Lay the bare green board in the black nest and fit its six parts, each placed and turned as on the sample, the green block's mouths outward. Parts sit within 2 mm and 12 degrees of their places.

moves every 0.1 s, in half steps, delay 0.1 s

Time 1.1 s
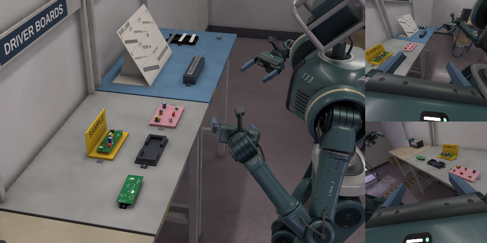C531 R570721709425526440437498578110e659736694 L539700586496522597598520499110e589740507

hold
B505500497
B518498490
B534496481
B546495475
B548495473
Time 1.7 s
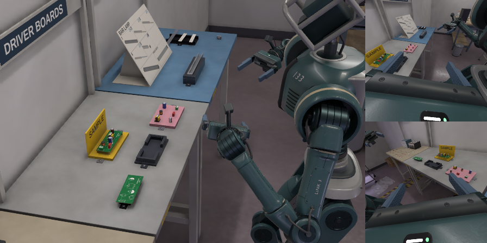C531 R565720713422526443440498580110e655736694 L529700590500522597598520496110e580740509

B542496477
B528497484
hold
hold
hold
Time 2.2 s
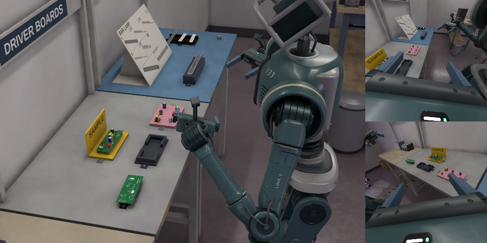C531 R555721719419526447445498583110e643736695 L512701599506523597598519489110e555740516

hold
hold
hold
hold
R494498511501504497460 L491508499496500500470
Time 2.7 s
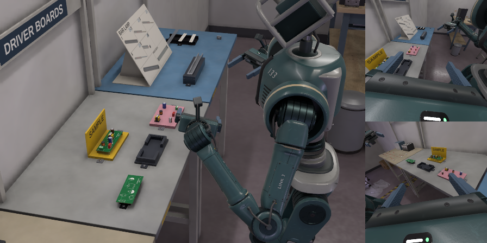C531 R556721719419526447445498583110e643736695 L514700599506522597598520490110e557740516

R485496526504508494460 L478520498491500499500
R467494546509516485460 L457538496482500499500
R450496563512524478460 L439554494473500498500
R426506567513534469500 L424566494466500496500
R411520558515542462500 L417572493464500495500
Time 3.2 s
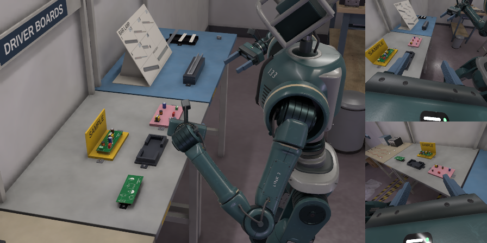C531 R548720729417539460456498590078e642733704 L504709598506537593598517487080e551737515

R405538532513544458500 L414574490464500495500
R405550506511542459500 L416574489462500498500
R413556482508538462500 L416574489462500498500e440474529
R419558466506536467500e436454576 L416574489462500498500e442476537
R426560457503532471500e421454571 L418572490465500499500
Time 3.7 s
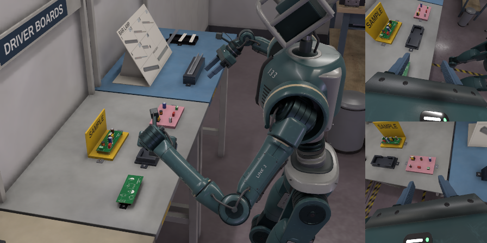C531 R524731732429570493490500599060e634720725 L481729596509565576598508482080e535729518

R432556454500528474500e409434574 L422566489466500501500
R446546462500524478500e412426564 L435556490470500499500
R460536471500520483500e423442544 L452542494478500500500
R471530475499516487500e433466525 L462534496483498500500
R473530481499516487500e437502509 L465534495483498500500
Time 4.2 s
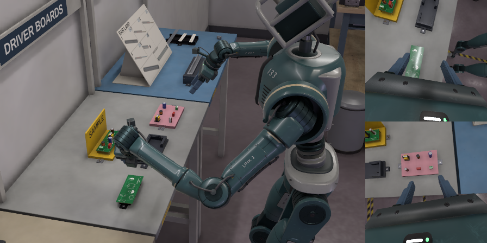C531 R509744721445583507512500599060e609703742 L463744593509582556598502480080e521722529

R469538478497516486500 L465544495485500500500
R462554470495516483500 L468562496487500501500
R466558469497514486500 L475564497490500502500
R479548480499508492500 L488552498494500500500
R495530493 L497530499
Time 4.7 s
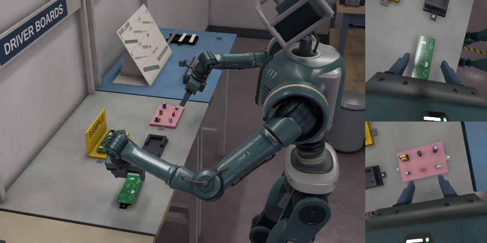C531 R500756715456589511524500597060e594718736 L456758592509588547598500480080e518721534

R500514500
hold
R500500500
hold
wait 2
L499510503500500500496
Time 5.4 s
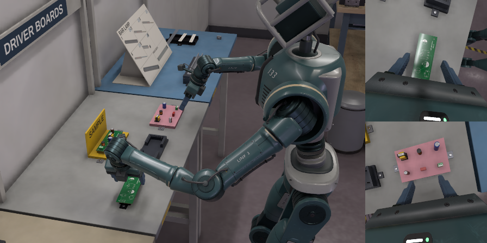C531 R500758715457589511524500597060e594719736 L456760592509588547598500481080e518721534

L498522505
L499538507501498497500
L499546507500498496500
L500542506
L502530504500500500474
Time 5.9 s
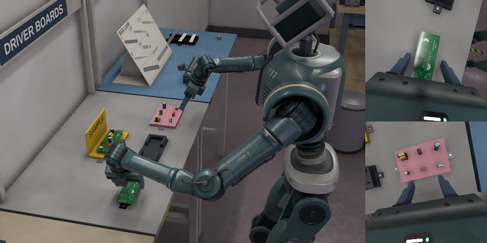C531 R500758715457589511524500597060e594718736 L456767593510588547598498482076e519723537

L500516500
hold
hold
hold
hold
R500500500500502500469 L500498500500500500493
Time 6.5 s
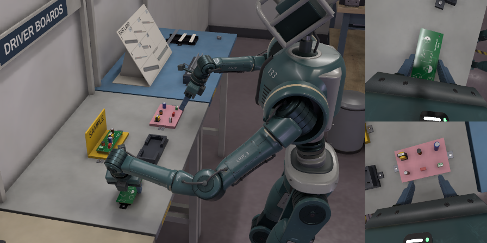C531 R500758715457589511524500597060e594718736 L456771594510588547598498482056e519723538

R497500499500508500500 L500484500500500500504
R494500496500516500500 L501468502
R488498492500534500500 L504454516
R485498489500550500500 L511448539
R481498486500562500500e438532465 L522464569500502500500e495504530
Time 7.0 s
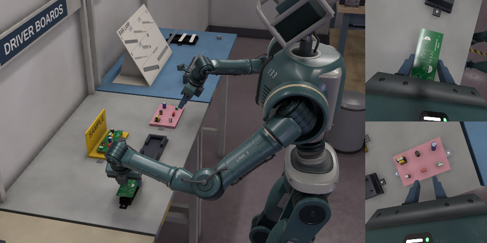C531 R498757714459590518541500591029e590722734 L456763596510588547598499482056e518722537

R479498485500570500500e426512472 L528484595e495512547
R479498485500572500500e420494479 L533496608500504500500e497512555
R479496485500574500500e417486477 L534498611501504502500e496508560
R480496482501574502500e421480476 L534498609501504502500e497506562
R481496480501574502500e422476473 L534498609e497502566
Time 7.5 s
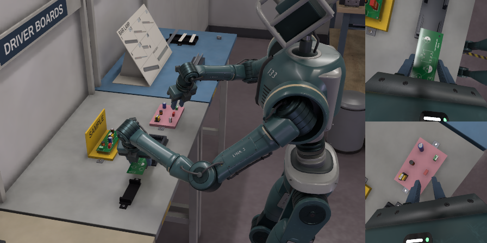C531 R493757710478590538587500550029e571724726 L464760621511588547598499479056e517724548

R481500480498574501500e426474472 L534498609501502502500e498498570
R481502480498572501500e431472470 L533500608501504502500e501496571
R484510481501564502500e443476471 L530504596
R486518482501554502500e457482474 L526508580501502502500
R491526489499534503500e476490484 L515518548
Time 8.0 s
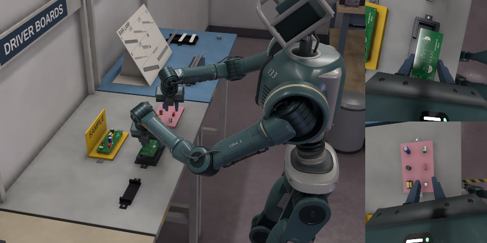C531 R488758704504590543599500489029e553718718 L473760648512588546597500476056e517723567

R496526495498516501500e491496493 L506524521
R499516498e497498499 L502520504
R500506500
hold
hold
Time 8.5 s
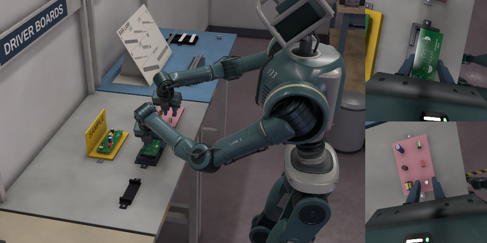C531 R487763703509591541598500478029e549716716 L474764653511588547597500476056e518724572

L500500500
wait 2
L497502503
L495508509
L491514515
L487518516499500498500
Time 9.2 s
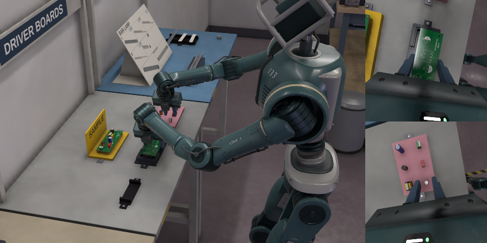C531 R487763703509591541598500478029e549716716 L473766654511588547597500476056e518723574

L489516515
L493512509
L496510506
L498510501
L500508500500498500500
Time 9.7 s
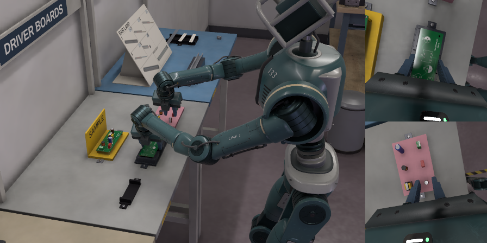C531 R487763703509591541598500478029e549716716 L471769657512588547597499476056e517721578

L502508499
hold
L500504500500502500500
L498502501500504500500
hold
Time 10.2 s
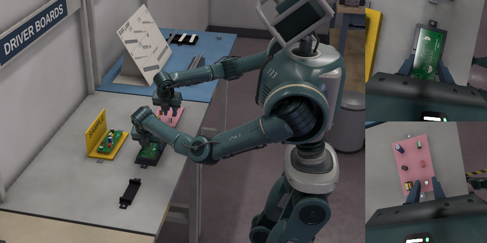C531 R487763703509591541598500478029e549716716 L471770657512588547597499476056e518721578

L500502500
L500504500498500501500
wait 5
R498506501
R498512501501500502500e499496503
R498524501e498490505
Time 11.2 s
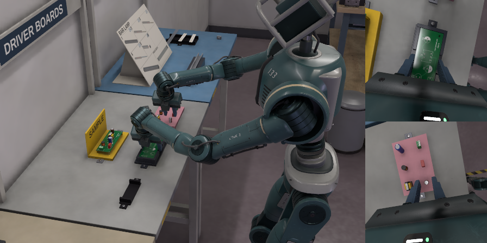C531 R487763703509591541598500478029e549716716 L471770657512588547597499476056e518721578

R497530503e495488504
R497528503e494492502
R496518502500500500479e496494502 L500506500498500501516
R498508501
hold
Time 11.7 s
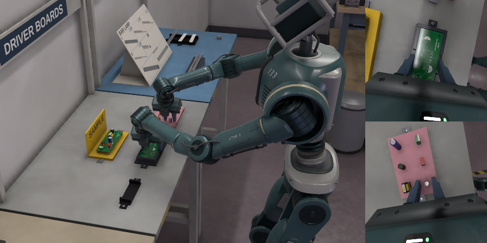C531 R487769704509590542598501478019e548714717 L471771657512588546597499476066e518721579

hold
hold
hold
R498498501501500502496 L501498502
R498488501e497486508 L500486500
R497474499501496502500e493470514 L499468498
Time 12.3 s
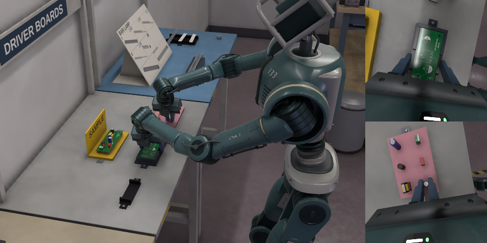C531 R487769703508590542598501478012e549714717 L471771657512588546597499476072e518721579

R491462493500478500500e493458520 L499444487502496499500
R488464486499460498500e498460520 L501432471500490500500
R483474479499440498500 L504442440500482500500
R479484474500428500500 L504462414500472500500
R477492470500422500500 L505480394500466500500e521542398
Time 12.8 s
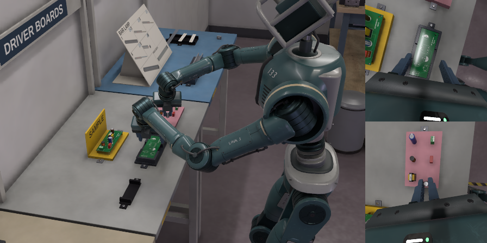C531 R484761700494590542599501512012e548706722 L472757648507588547599500485072e516722570

R477494470500420500500 L507486389500466500500e528540400
R478498468499420498500 L508488387500464500500e534532402
R478498468499420498500 L507488385499464498500e536522403
R478496466500420500500 L505488386499464498500e538514409
R479496465500420500500 L505490386499466498500e542510412
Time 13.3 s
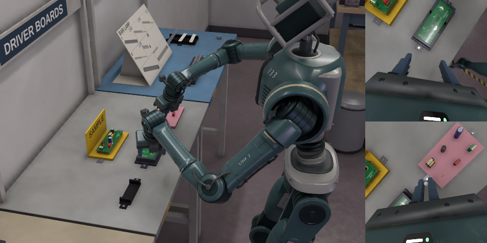C531 R478760691467590528566501575012e552702727 L473753619492588547598500518072e524731543

R481496464500420500500 L506490387498466501500e545504415
R483498464499420498500 L507490385498464501500e548498416
R485498463499420498500 L508488387499464498500e549494419
R485496463500418500500 L507488385499464498500e553488422
R488496464500418500500 L507488385499466498500e554482426
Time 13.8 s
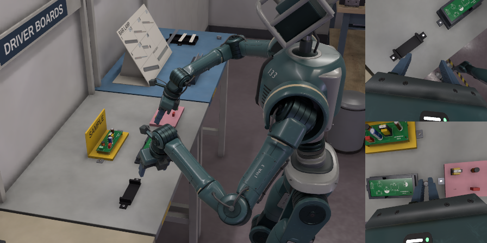C531 R474759682457590500500501600012e555699731 L475750589478588541588500548072e536731520

R489498463500418500500 L507490385500466500500
R489498463500420500500 L507490385498466501500
R491496463500420500500 L507488385497464499500
R492496464498418501500 L508488391499466498500e556470447
R493498466498418501500 L507490405499470498500
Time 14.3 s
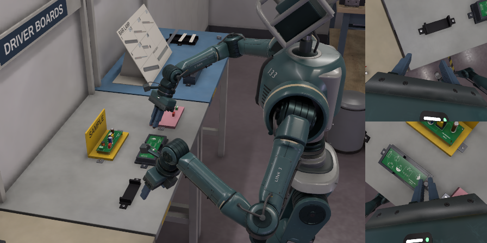C531 R472758671469590468428500570012e552697729 L478746556466589531566500575072e554723499

R495500465500424500500 L506494429497478499500
R496502469500432500500 L503496454498486501500
R498510479500450500500 L502500478500494500500
R500516489500472500500
R501520497500488500500
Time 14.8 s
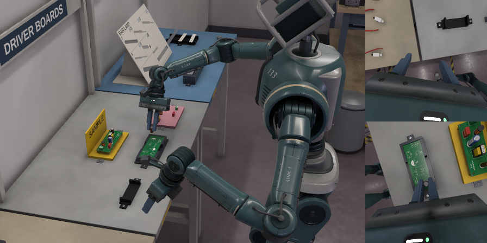C531 R471760665489590457403500526012e545699721 L478745545463589526557500582072e560720494

R500516500
R500510500
hold
hold
hold
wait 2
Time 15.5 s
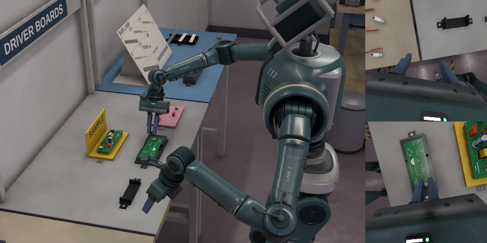C531 R471762665489589457403500524012e545700721 L478745546463589526557500582072e560720494

hold
R504502498500498500500
R507508497500496500500
R509512496
R507512497500498500500
R504510498
R502508499
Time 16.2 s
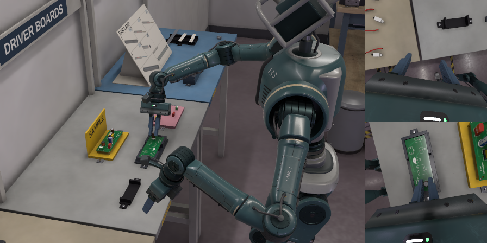C531 R472764664490589456402500522012e545702721 L478745546463589526557500582072e560720494

R499508498
R500508500
R500508500
R500506500
hold
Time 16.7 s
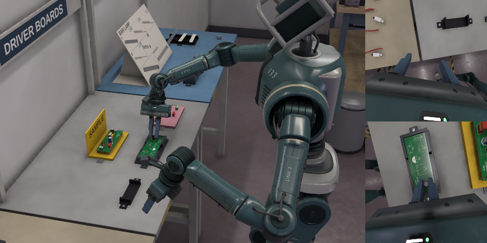C531 R472766664490589456402500522012e545702721 L478745546463589526557500582072e560720494

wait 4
R500504500502498499510
hold
R500500500500500500500
R500498500
R500492500
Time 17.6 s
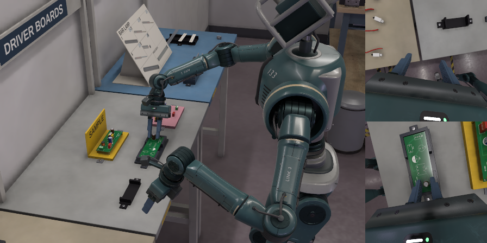C531 R472766664491590457402500521022e545702720 L478745546463589526557500582072e560720494

R500482500
R499468509500502500508
R502460525498504501500
R505466550498506501500
R508482577498510501500
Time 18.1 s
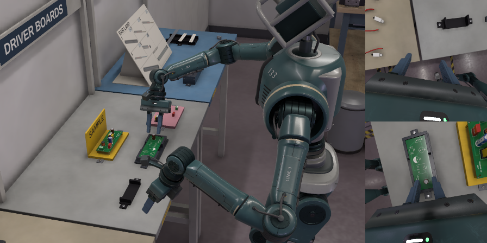C531 R472761666490589457403500523030e546700723 L478745545463589526557500582072e560720494

R509496596496514500500
R509500607496516500500
R511500606496514502500
R511500606498514501500
R510502604498516501500
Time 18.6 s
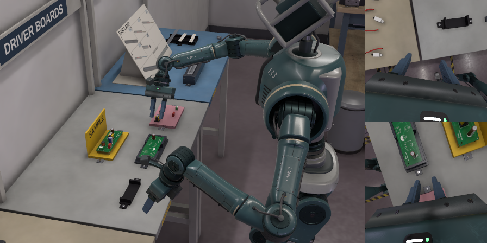C531 R474758691484588455406500534030e556698732 L478745546463589526557500582072e560720494

R509500602496516502500
R509504591498512501500
R507508575498510501500
R504514546
R503524523500504500500
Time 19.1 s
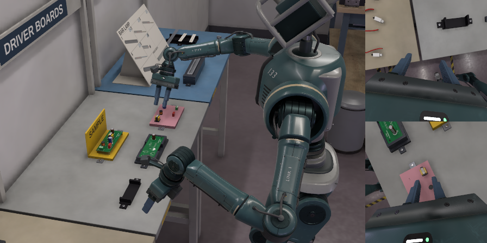C531 R476759715478587456411500545030e563698736 L478745546463589526557500582072e560720494

R500522506
R500512500
R499502498
hold
hold
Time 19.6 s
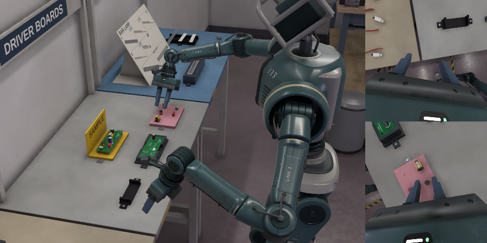C531 R476763718477587456412500547030e562699735 L478745546463589526557500582072e560720494

hold
R500506500
R500514500501500502500
R499526498501498502500
R499530498503498501500
R500528500
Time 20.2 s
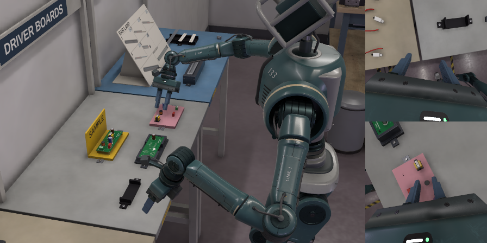C531 R476766718477587456411499546030e562700735 L478745546463589526557500582072e560720494

R500520500502500499479
R500510500500500500500
hold
hold
hold
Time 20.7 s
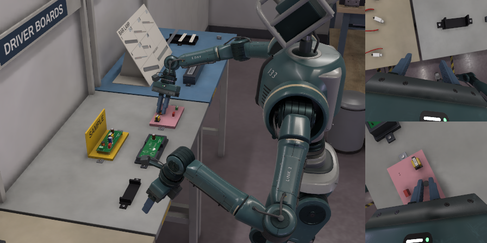C531 R476770718477587457411499546013e561702734 L478745546463589526557500582072e560720494

hold
R500498500500500500495
R500486500500500500504
R498472496500502500500
R495460483500510500500
R492460464500522500500
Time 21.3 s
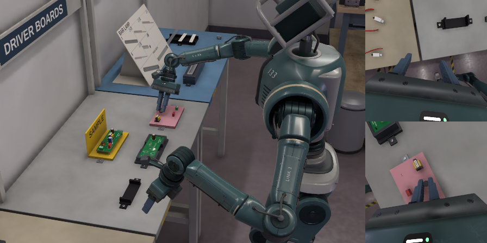C531 R476765716476587457412499548013e563700735 L478745546463589526557500582072e560720494

R487472441500536500500
R484484418500550500500
R480490404500558500500
R482492402500560500500
R482492402500560500500
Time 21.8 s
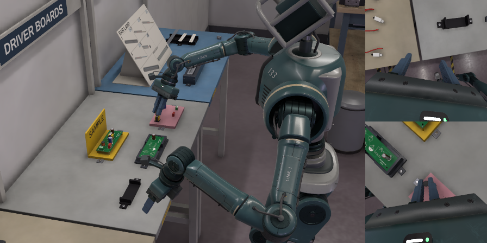C531 R472760698462587470437499577013e565697737 L478745546463589526557500582072e560720494

R482492402500562500500
R483490401500564500500
R483488399498566501500
R484490396498566501500
R485492398500566500500
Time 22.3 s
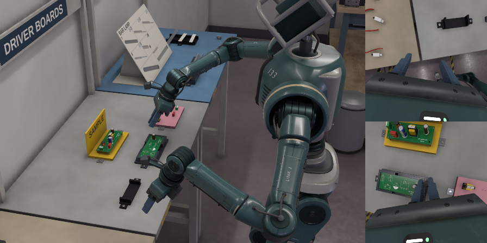C531 R469758672452588494487500599013e553700728 L478745546463589526557500582072e560720494

R486490402501564502500
R489490403501562502500
R492502417500552500500
R495518435500540500500
R498530462498524501500
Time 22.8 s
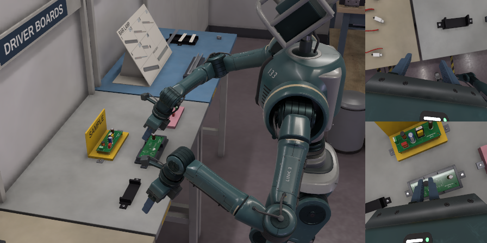C531 R466757648456588518538500592013e534706703 L478745545463589526557500582072e560720494

R500534483498512501500
R499528498
R500518500
R500510500
hold
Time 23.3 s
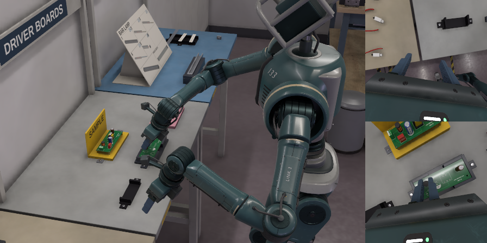C531 R466763644457588521546501589013e532710695 L478745546463589526557500582072e560720494

hold
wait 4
R498504501
R498508501
R498510501
R500508500
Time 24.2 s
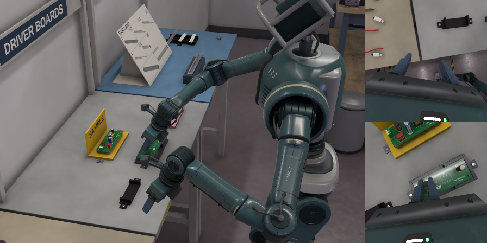C531 R466765644457588521546501589013e533710695 L478745546463589526557500582072e560720494

R500508500
R500508500
R500506500
R500506500
hold
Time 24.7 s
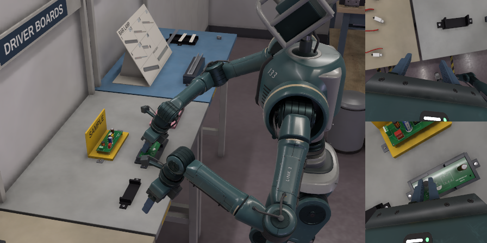C531 R465767644457588521546501589013e533711694 L478745546463589526557500582072e560720494

hold
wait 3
R500502500500500500510
hold
hold
hold
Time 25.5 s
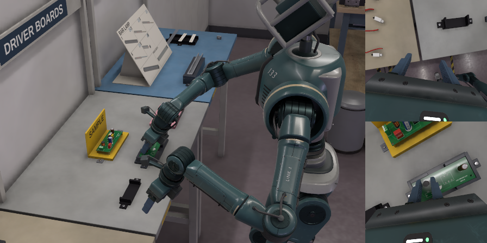C531 R466767644457588521546501589023e533712694 L478745546463589526557500582072e560720494

R500492500
R500478500
R501462508
R506450519500498500500
R515456543500496500511
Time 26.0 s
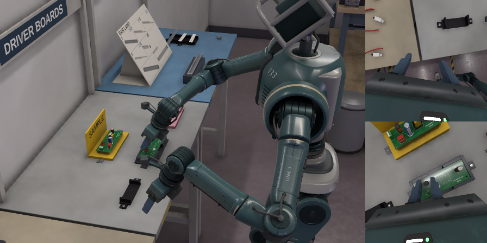C531 R466760646457588521545501589023e533709697 L478745545463589526557500582072e560720494

R524476570499492498500
R531494591499490498500
R534502599499490498500
R534502599500490500500
R533502601500490500500
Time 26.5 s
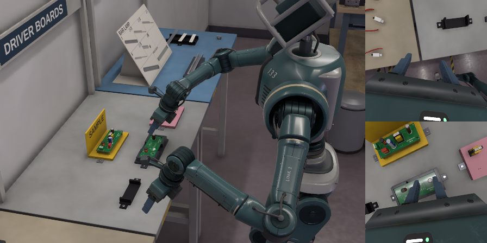C531 R473757666456588518539501592034e542706714 L478745546463589526557500582072e560720494

R534504600499490498500
R535504602499490498500
R534504600497490499500e578472563
R534504600497490499500e577466557
R534502600499490498500
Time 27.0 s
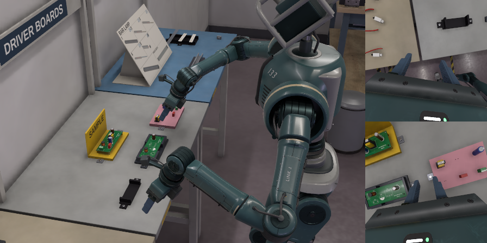C531 R482758695455588512529502596034e565700736 L478745546463589526557500582072e560720494

R535502598499490498500
R532504589500490500500
R524510570500492500500
R517516547
R507524523
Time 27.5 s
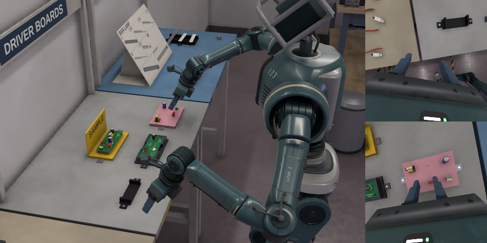C531 R489760714455589508522502598034e579695743 L478745546463589526557500582072e560720494

R502524506
hold
hold
R500500500
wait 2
R500506500
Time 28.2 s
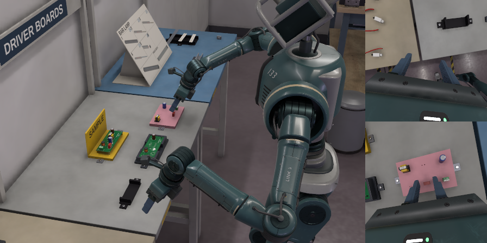C531 R489763716455589508522502598034e580695743 L478745546463589526557500582072e560720494

R500514500500498500500
R502524499
R501530497499498498500
R501526497
R501518497502498499500
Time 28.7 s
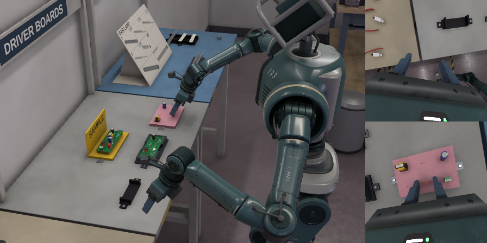C531 R489769715455589507521502598034e580697743 L478745546463589526557500582072e560720494

hold
R500502500
hold
R500500500500500500477
hold
hold
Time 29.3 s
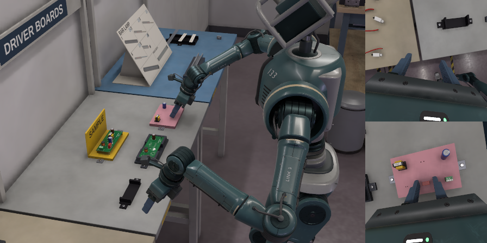C531 R489770715455589508520501598029e579698742 L478745546463589526557500582072e560720494

hold
hold
hold
R500492500500500500493
R500478500
R495464489
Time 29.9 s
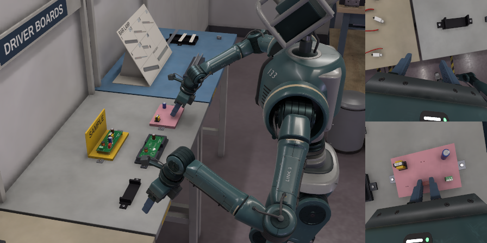C531 R489769715455589508520501598017e579698742 L478745546463589526557500582072e560720494

R491460467
R485468437e468498491
R476482410
R472494393
R471498387
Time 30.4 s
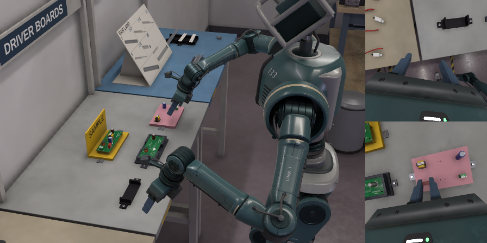C531 R486762701455589508520501598017e573697741 L478745546463589526557500582072e560720494

R472496388
R472496388499502503500
R471496387e426522440
R474498388e425516433
R473496390
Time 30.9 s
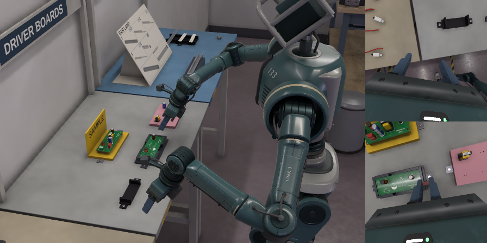C531 R479760671455589508521502598017e554705727 L478745546463589526557500582072e560720494

R474498389
R474496394500500500500
R476498404
R481504428
R490516461
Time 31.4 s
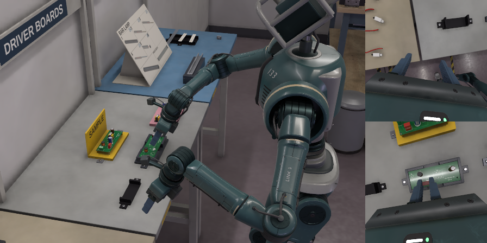C531 R473760644455589509521501598017e538709707 L478745545463589526557500582072e560720494

R498522486
R501520497
R500512500
hold
R500502500
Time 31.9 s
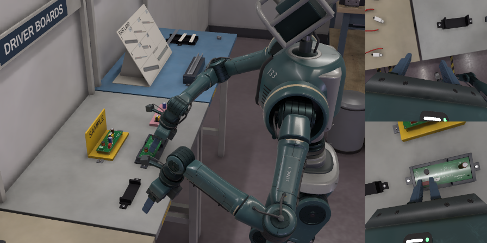C531 R472764641455589508521502598017e536711702 L478745546463589526557500582072e560720494

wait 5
R500502500
R500506500
R502508499
R502508499
R500506500
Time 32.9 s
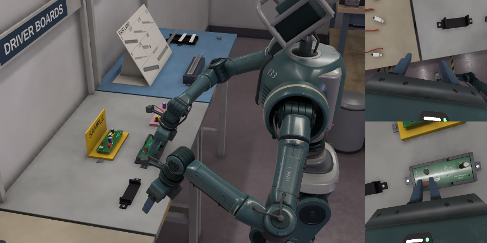C531 R472765641455589508521502598017e536712702 L478745546463589526557500582072e560720494

R500506500
R500508500
R500508500
hold
hold
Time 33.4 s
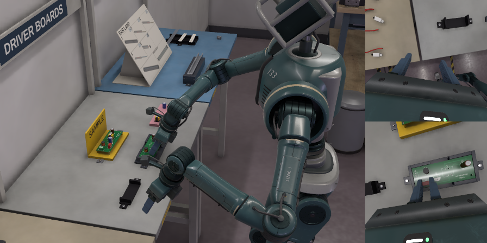C531 R472767641455589508521502598017e536712701 L478745546463589526557500582072e560720494

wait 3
R500502500500500500510
R500502500500500500509
hold
hold
R500490500
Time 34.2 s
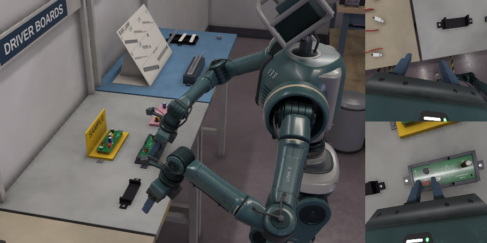C531 R472767641455589508521502598026e536712701 L478745546463589526557500582072e560720494

R500476500
R499462509500498500506
R502450525500494500500
R504454552500488500500
R505474582500480500500
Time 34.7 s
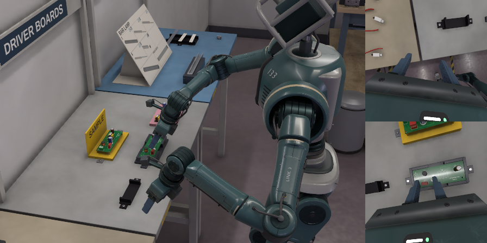C531 R473758644454589507518502598032e537709704 L478745545463589526557500582072e560720494

R507494601500476500500
R507500607501474502500e563472587
R510502608501472502500
R508502611500472500500
R510502610500472500500
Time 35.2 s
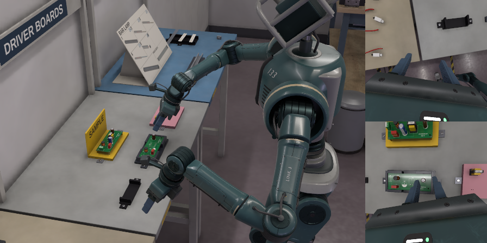C531 R474757671453588497495501600032e551702726 L478745546463589526557500582072e560720494

R508500611500474500500
R510500610500472500500
R510502608500472500500
R510502608500472500500
R511502608499472503500
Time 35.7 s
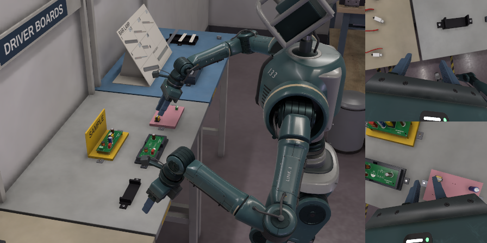C531 R476757700454588485471501596032e568696739 L478745546463589526557500582072e560720494

R511500608499472503500
R511502608500472500500
R509502596500476500500
R509508576500480500500
R505516550501486502500
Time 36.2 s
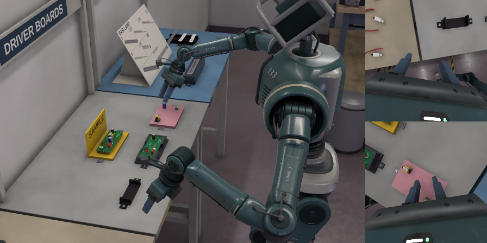C531 R478758728458587474449501586032e576695742 L478745546463589526557500582072e560720494

R503524523
R500522506500496500500
R500514500
R500504500502500499500
hold
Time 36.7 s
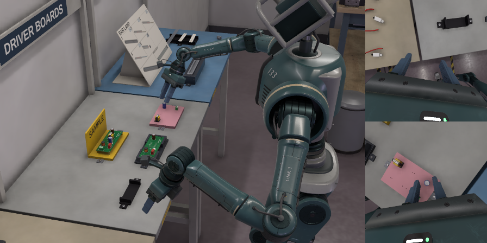C531 R479762732459587472446501584032e575697741 L478745546463589526557500582072e560720494

hold
hold
R500506500
R500516500
R500528500
R500534500502500499500
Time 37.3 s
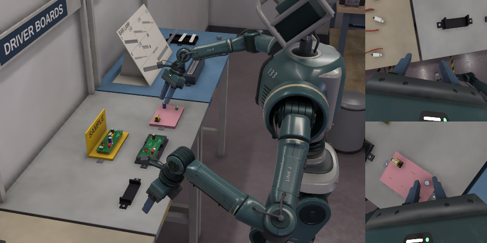C531 R479764731459587473446500584032e575697741 L478745546463589526557500582072e560720494

R500530500
R500522500502500499478
hold
hold
R500500500
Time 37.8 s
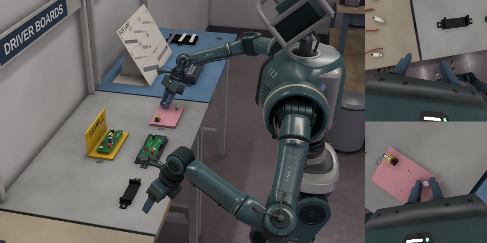C531 R479770731459588474446500584020e573699740 L478745546463589526557500582072e560720494

hold
hold
R500498500500502500494
R500486500500502500504
R499474498
R498462484498508501500e508476510
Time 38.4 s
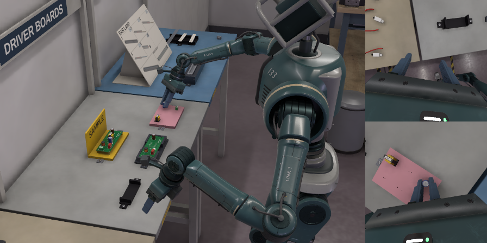C531 R479768731459588475447500585015e574699740 L478745546463589526557500582072e560720494

R495460467498518501500
R492472443500530500500
R488486423502542499500
R486494408500550500500
R486496406500552500500
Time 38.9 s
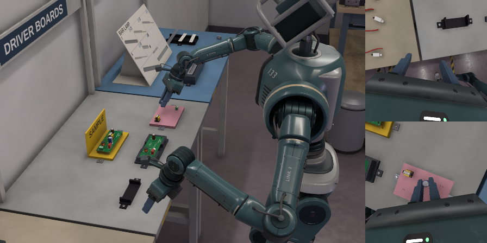C531 R477761718454588486469500595015e575694742 L478745546463589526557500582072e560720494

R489496403500554500500
R488494401498556501500
R488494401498556501500
R490494401500556500500
R490496401501556502500
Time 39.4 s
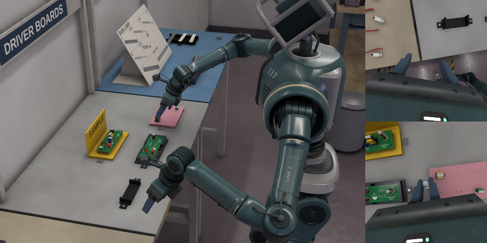C531 R475760692453588507517501599015e562699735 L478745546463589526557500582072e560720494

R492496400501556502500
R493496399498556501500
R493494399498556501500e421520401
R494494401500556500500e426512392
R495494403500554500500e431496390
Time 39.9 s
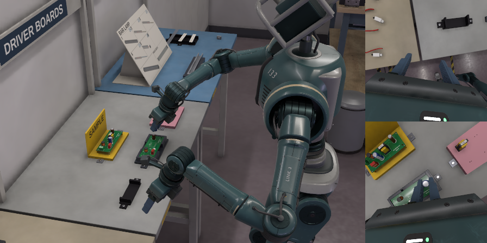C531 R473758666462588529562501578015e542707714 L478745546463589526557500582072e560720494

R497502417501544502500e448490404
R497508434499534503500e463486424
R499518460498522501500e480494452
R498524484e492502475
R500526496500502500500
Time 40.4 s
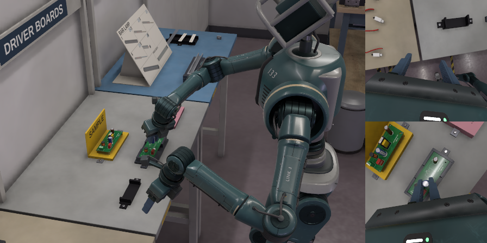C531 R472761649473588539584501554015e529706691 L478745545463589526557500582072e560720494

R500518500
R500510500
hold
hold
hold
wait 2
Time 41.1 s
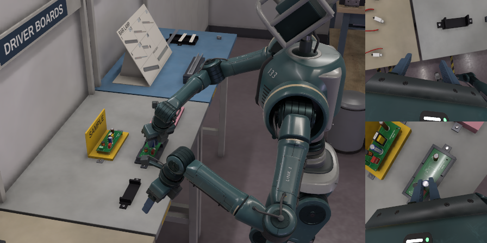C531 R472764649473588539584502554015e529707690 L478745546463589526557500582072e560720494

hold
R501506502
R501510502
R501510502
R498508501
R499508498
R499508498
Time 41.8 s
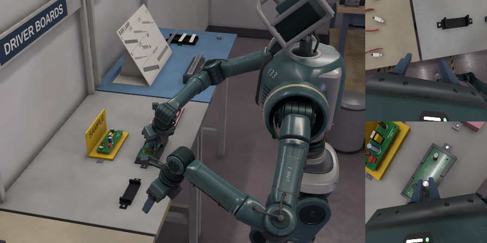C531 R472766649473588539584501554015e530708690 L478745546463589526557500582072e560720494

R500510500
R500510500
hold
hold
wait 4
R500504500500500500510
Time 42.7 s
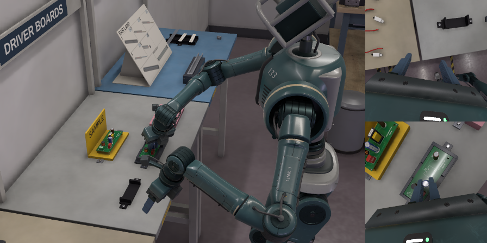C531 R472767649473588539584502554015e530708690 L478745546463589526557500582072e560720494

R500504500500500500509
hold
hold
R500490500
R500478500
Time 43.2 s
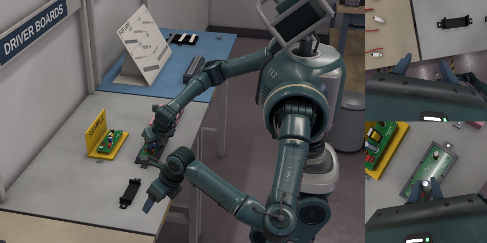C531 R472767649473588539584502554024e530708690 L478745546463589526557500582072e560720494

R499462509500504500500
R502450525500512500500
R502454553499522498511
R503476581499532498500
R504492604500540500500
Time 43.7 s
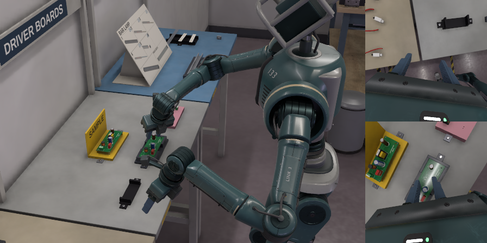C531 R472757657478588542589501545034e530704694 L478745545463589526557500582072e560720494

R503500613500544500500
R505502613500544500500
R505502613498544501500
R505502613498544501500
R504502611500544500500
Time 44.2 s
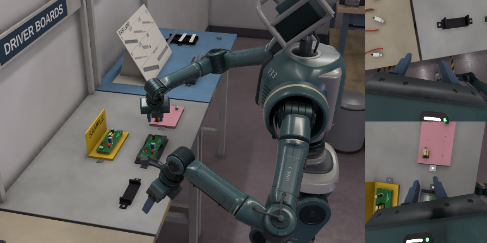C531 R473757686496589546600501507035e535703706 L478745545463589526557500582072e560720494

R504504595500538500500
R503506576500530500500
R503514550500520500500
R501524523502510499500
R500524506
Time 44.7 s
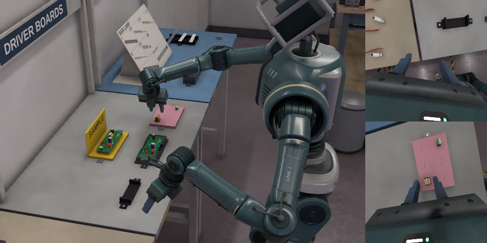C531 R473761706509589545598501479035e538703711 L478745546463589526557500582072e560720494

hold
hold
hold
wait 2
R500506500
R500514500
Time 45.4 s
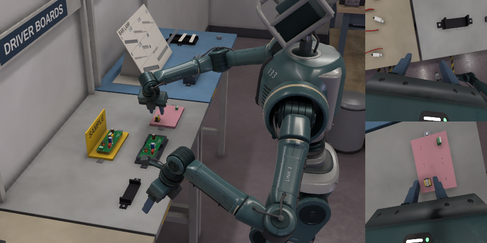C531 R473762706509589545598501479035e538704710 L478745546463589526557500582072e560720494

R500526500
R500530500
R500526500
R502518499498500501477
R500510500
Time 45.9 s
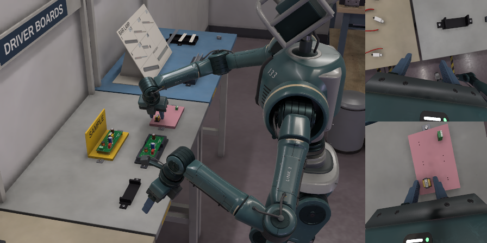C531 R473769706509589545598501479035e538706709 L478745546463589526557500582072e560720494

R500504500
hold
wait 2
R500498500500500500493
R500486500
R498472496500496500500
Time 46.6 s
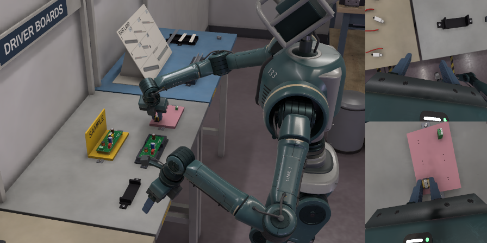C531 R473769706509589545598501479018e538707709 L478745546463589526557500582072e560720494

R495462489500478500500
R494464481502458499500
R493474473502440499500
R489486463499426498500
R488492460499420498500
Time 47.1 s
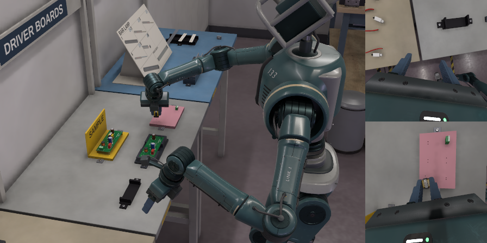C531 R472761701493589546599501513018e541703716 L478745546463589526557500582072e560720494

R489494457499420498500
R491496456500420500500
R490496454500420500500
R492498454500418500500
R491496452500418500500
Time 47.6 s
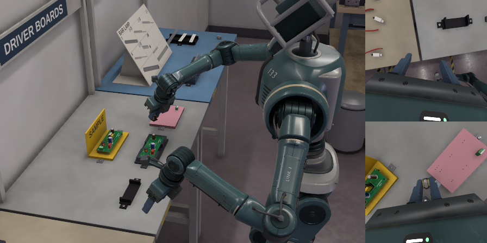C531 R470760691467588533571500571018e546701722 L478745546463589526557500582072e560720494

R494496453499418498500e519480525
R496496452499420498500
R497496451500420500500
R499496449500418500500
R499496451500418500500
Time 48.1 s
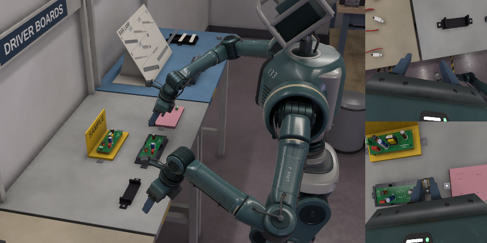C531 R469759678453588502504500600018e551697728 L478745546463589526557500582072e560720494

R501496450500418500500
R504496451500418500500
R504496451499418498500
R505496453500418500500
R506496452498418501500
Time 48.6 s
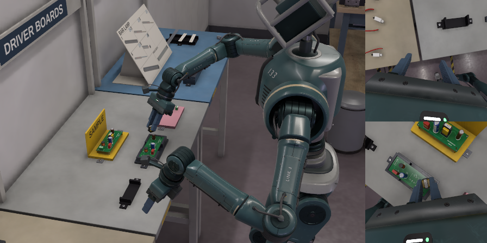C531 R470758665464588470436500577018e550696727 L478745546463589526557500582072e560720494

R510502455498422501500
R508512462500432500500
R507520474500452500500
R504526488500474500500
R503524497
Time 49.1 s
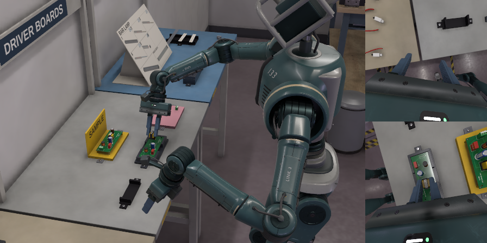C531 R472759655487588453403500526018e543699720 L478745545463589526557500582072e560720494

R502516499
R501508502
hold
hold
hold
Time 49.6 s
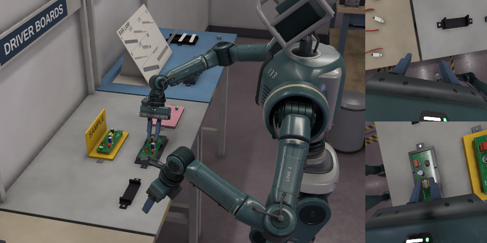C531 R472763655489588453402500522018e543701719 L478745546463589526557500582072e560720494

R500500500
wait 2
R500504500
R502508499
R502510499
R500508500
R498506501
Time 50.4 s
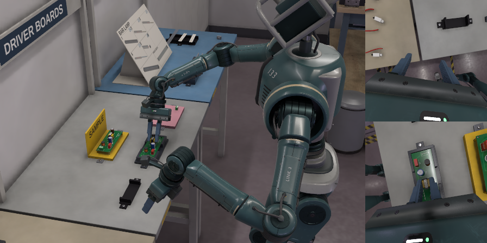C531 R472764655489588453402500522018e543702718 L478745546463589526557500582072e560720494

R500506500
R499508498
R500508500
R500504500
hold
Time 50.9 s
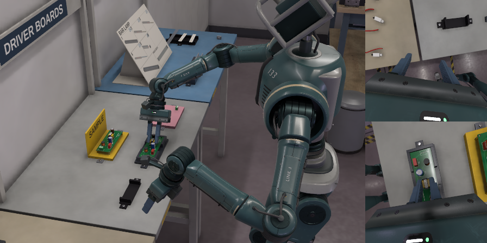C531 R472766655489588453402499522018e543702718 L478745546463589526557500582072e560720494

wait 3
R500502500500500500510
R500502500500500500509
hold
hold
R500492500
R500480500
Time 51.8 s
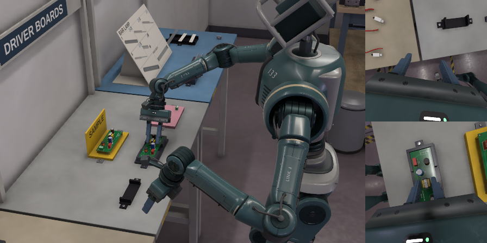C531 R472766655489588453402500522027e543702718 L478745546463589526557500582072e560720494

R503468507
R507460523
R513466549
R522482575
R529498592e545486547
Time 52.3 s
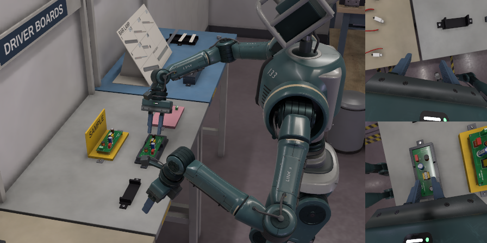C531 R474758662489588453402499522027e545699722 L478745545463589526557500582072e560720494

R530502600
R531502602
R531502602
R533502603
R531500602
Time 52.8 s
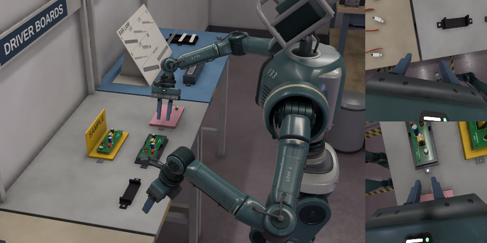C531 R482759688489588453402499522027e558696734 L478745546463589526557500582072e560720494

R530500600
R531502602500498500500
R531502602
R530502600500500500500
R527504588
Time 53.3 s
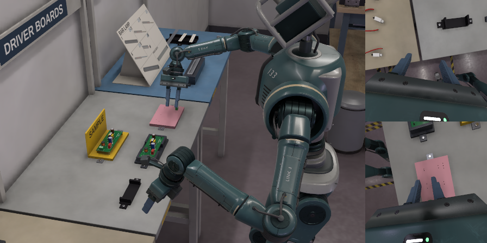C531 R489759715489587453402499521027e569695739 L478745546463589526557500582072e560720494

R522508569
R514516544500500500500
R506524521
R502522506
R500512500
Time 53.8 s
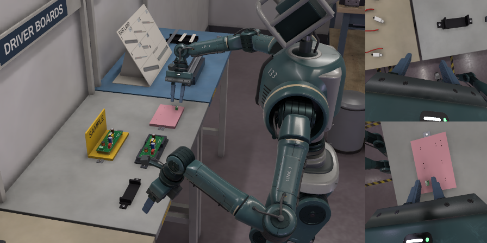C531 R493763728489587452402499521027e571696740 L478745546463589526557500582072e560720494

hold
R500500500
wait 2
R500510500
R500522500
R500528500
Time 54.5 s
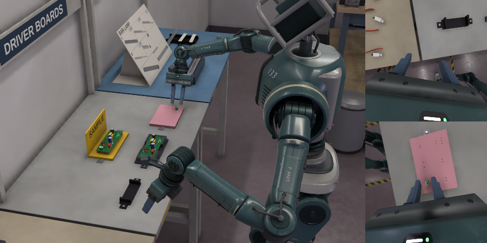C531 R493765728489587453402499521027e571696740 L478745546463589526557500582072e560720494

R500526500501498497480
R500516500
R500506500500500500500
hold
hold
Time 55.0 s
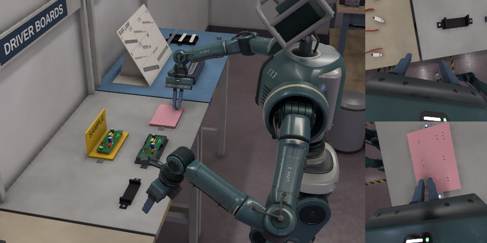C531 R493770728489587453402500521010e569699739 L478745546463589526557500582072e560720494

hold
R500498500500500500496
R500486500
R499472498500502500500
R494462485500508500500
R489460468500516500500e518476512
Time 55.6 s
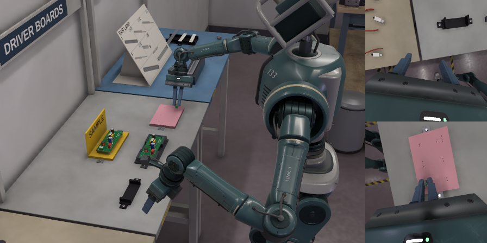C531 R493766728489588453402499522009e570697739 L478745546463589526557500582072e560720494

R478470440500528500500e515478511
R471484419500538500500
R466494406500544500500
R465494402500550500500
R466494400498550501500
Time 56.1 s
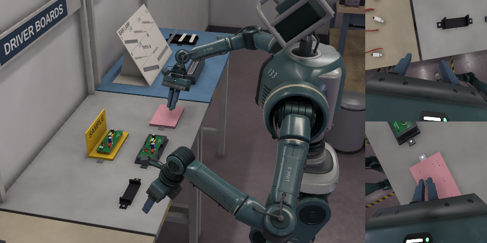C531 R486760709476588459414500550009e573693742 L478745546463589526557500582072e560720494

R466492401498550501500
R466492401498550501500
R466492401500550500500
R467492403500550500500
R466492401500552500500
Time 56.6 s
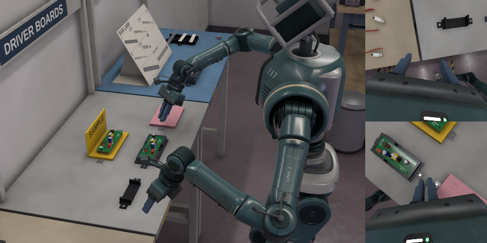C531 R478758683460588473443500582009e565694738 L478745546463589526557500582072e560720494

R467492403498552501500
R467492403498550501500
R469494403500550500500e419516423
R469494403500552500500
R472492405499550503500
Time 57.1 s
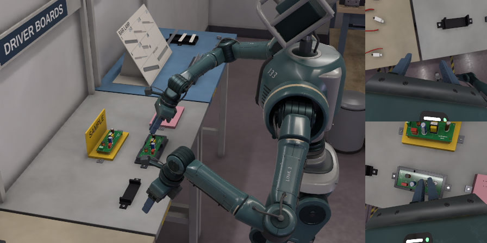C531 R471756657453588492485501599009e546699723 L478745546463589526557500582072e560720494

R476494408498548501500
R480508424500538500500
R484522444500528500500
R492532469500516500500
R497532488500508500500
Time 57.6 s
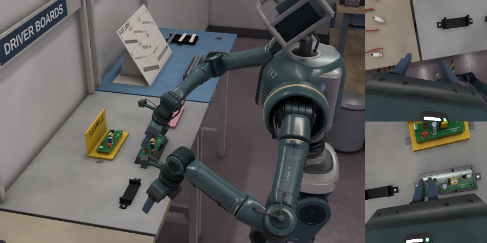C531 R465758637453588508519501598009e531703699 L478745545463589526557500582072e560720494

R499524498
R500516500
hold
R500504500
hold
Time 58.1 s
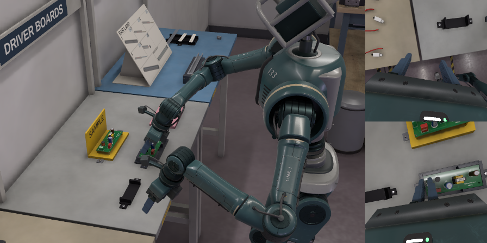C531 R465763636453588509521501598009e531706696 L478745546463589526557500582072e560720494

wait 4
R500504500
R502510499
R502510499
R500508500
R498506501
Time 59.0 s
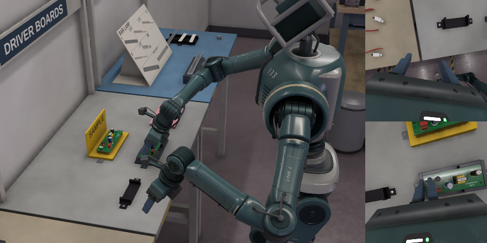C531 R465765636453588509521501598009e531707695 L478745546463589526557500582072e560720494

R500508500
R500508500
R500506500
R501504502
hold
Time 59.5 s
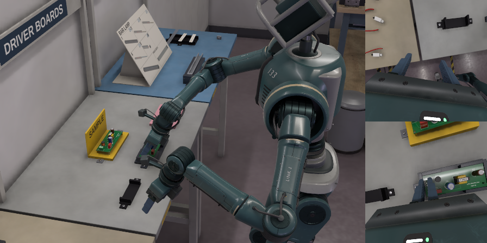C531 R465766636453588509521501598009e531708695 L478745546463589526557500582072e560720494

hold
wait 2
R500502500500500500510
R500502500500500500509
hold
hold
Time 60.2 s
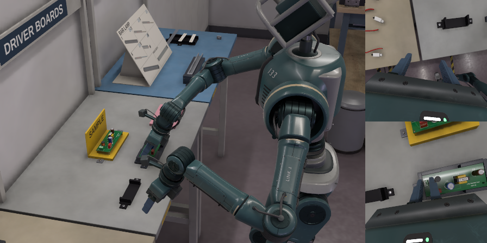C531 R465766636453588509521502598018e532708695 L478745546463589526557500582072e560720494

R500492500
R499482498
R500464500
R503444501
R516436507500500500540
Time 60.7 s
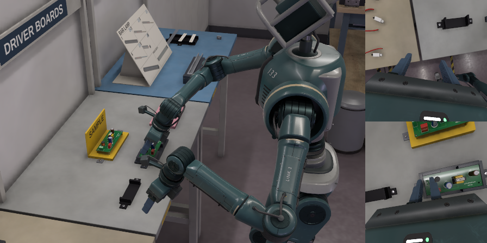C531 R465761636453588509521501598018e531706696 L478745546463589526557500582072e560720494

R536446515499500498540
R558458526500500496540
R574466533500500494537e522484554
R579472535500500494500e524482553
R577478536501502493500
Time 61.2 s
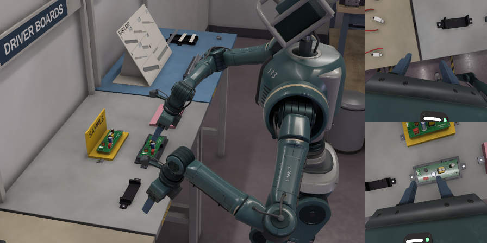C531 R481748643455589509521501598060e535700709 L478745546463589526557500582072e560720494

R563484528501500493500
R542488518500500496500
R523494510
R510498504499500498500
hold
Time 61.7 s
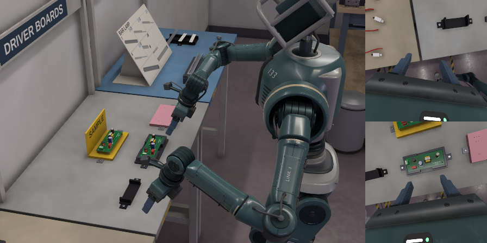C531 R491745648458590509521500598070e539699715 L478745546463589526557500582072e560720494

hold
hold
hold
hold
hold
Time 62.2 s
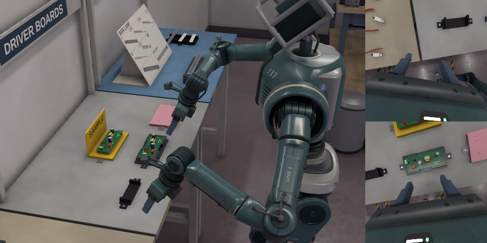C531 R491745648458591509521500598070e539699715 L478745546463589526557500582072e560720494

hold
hold
hold
hold
hold
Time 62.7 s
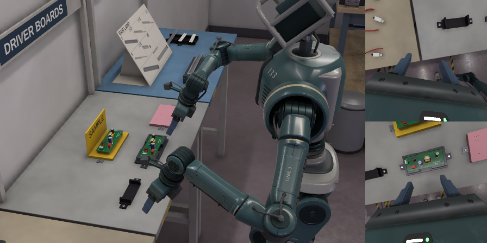C531 R491745648458591509521500598070e539699715 L478745546463589526557500582072e560720494

done
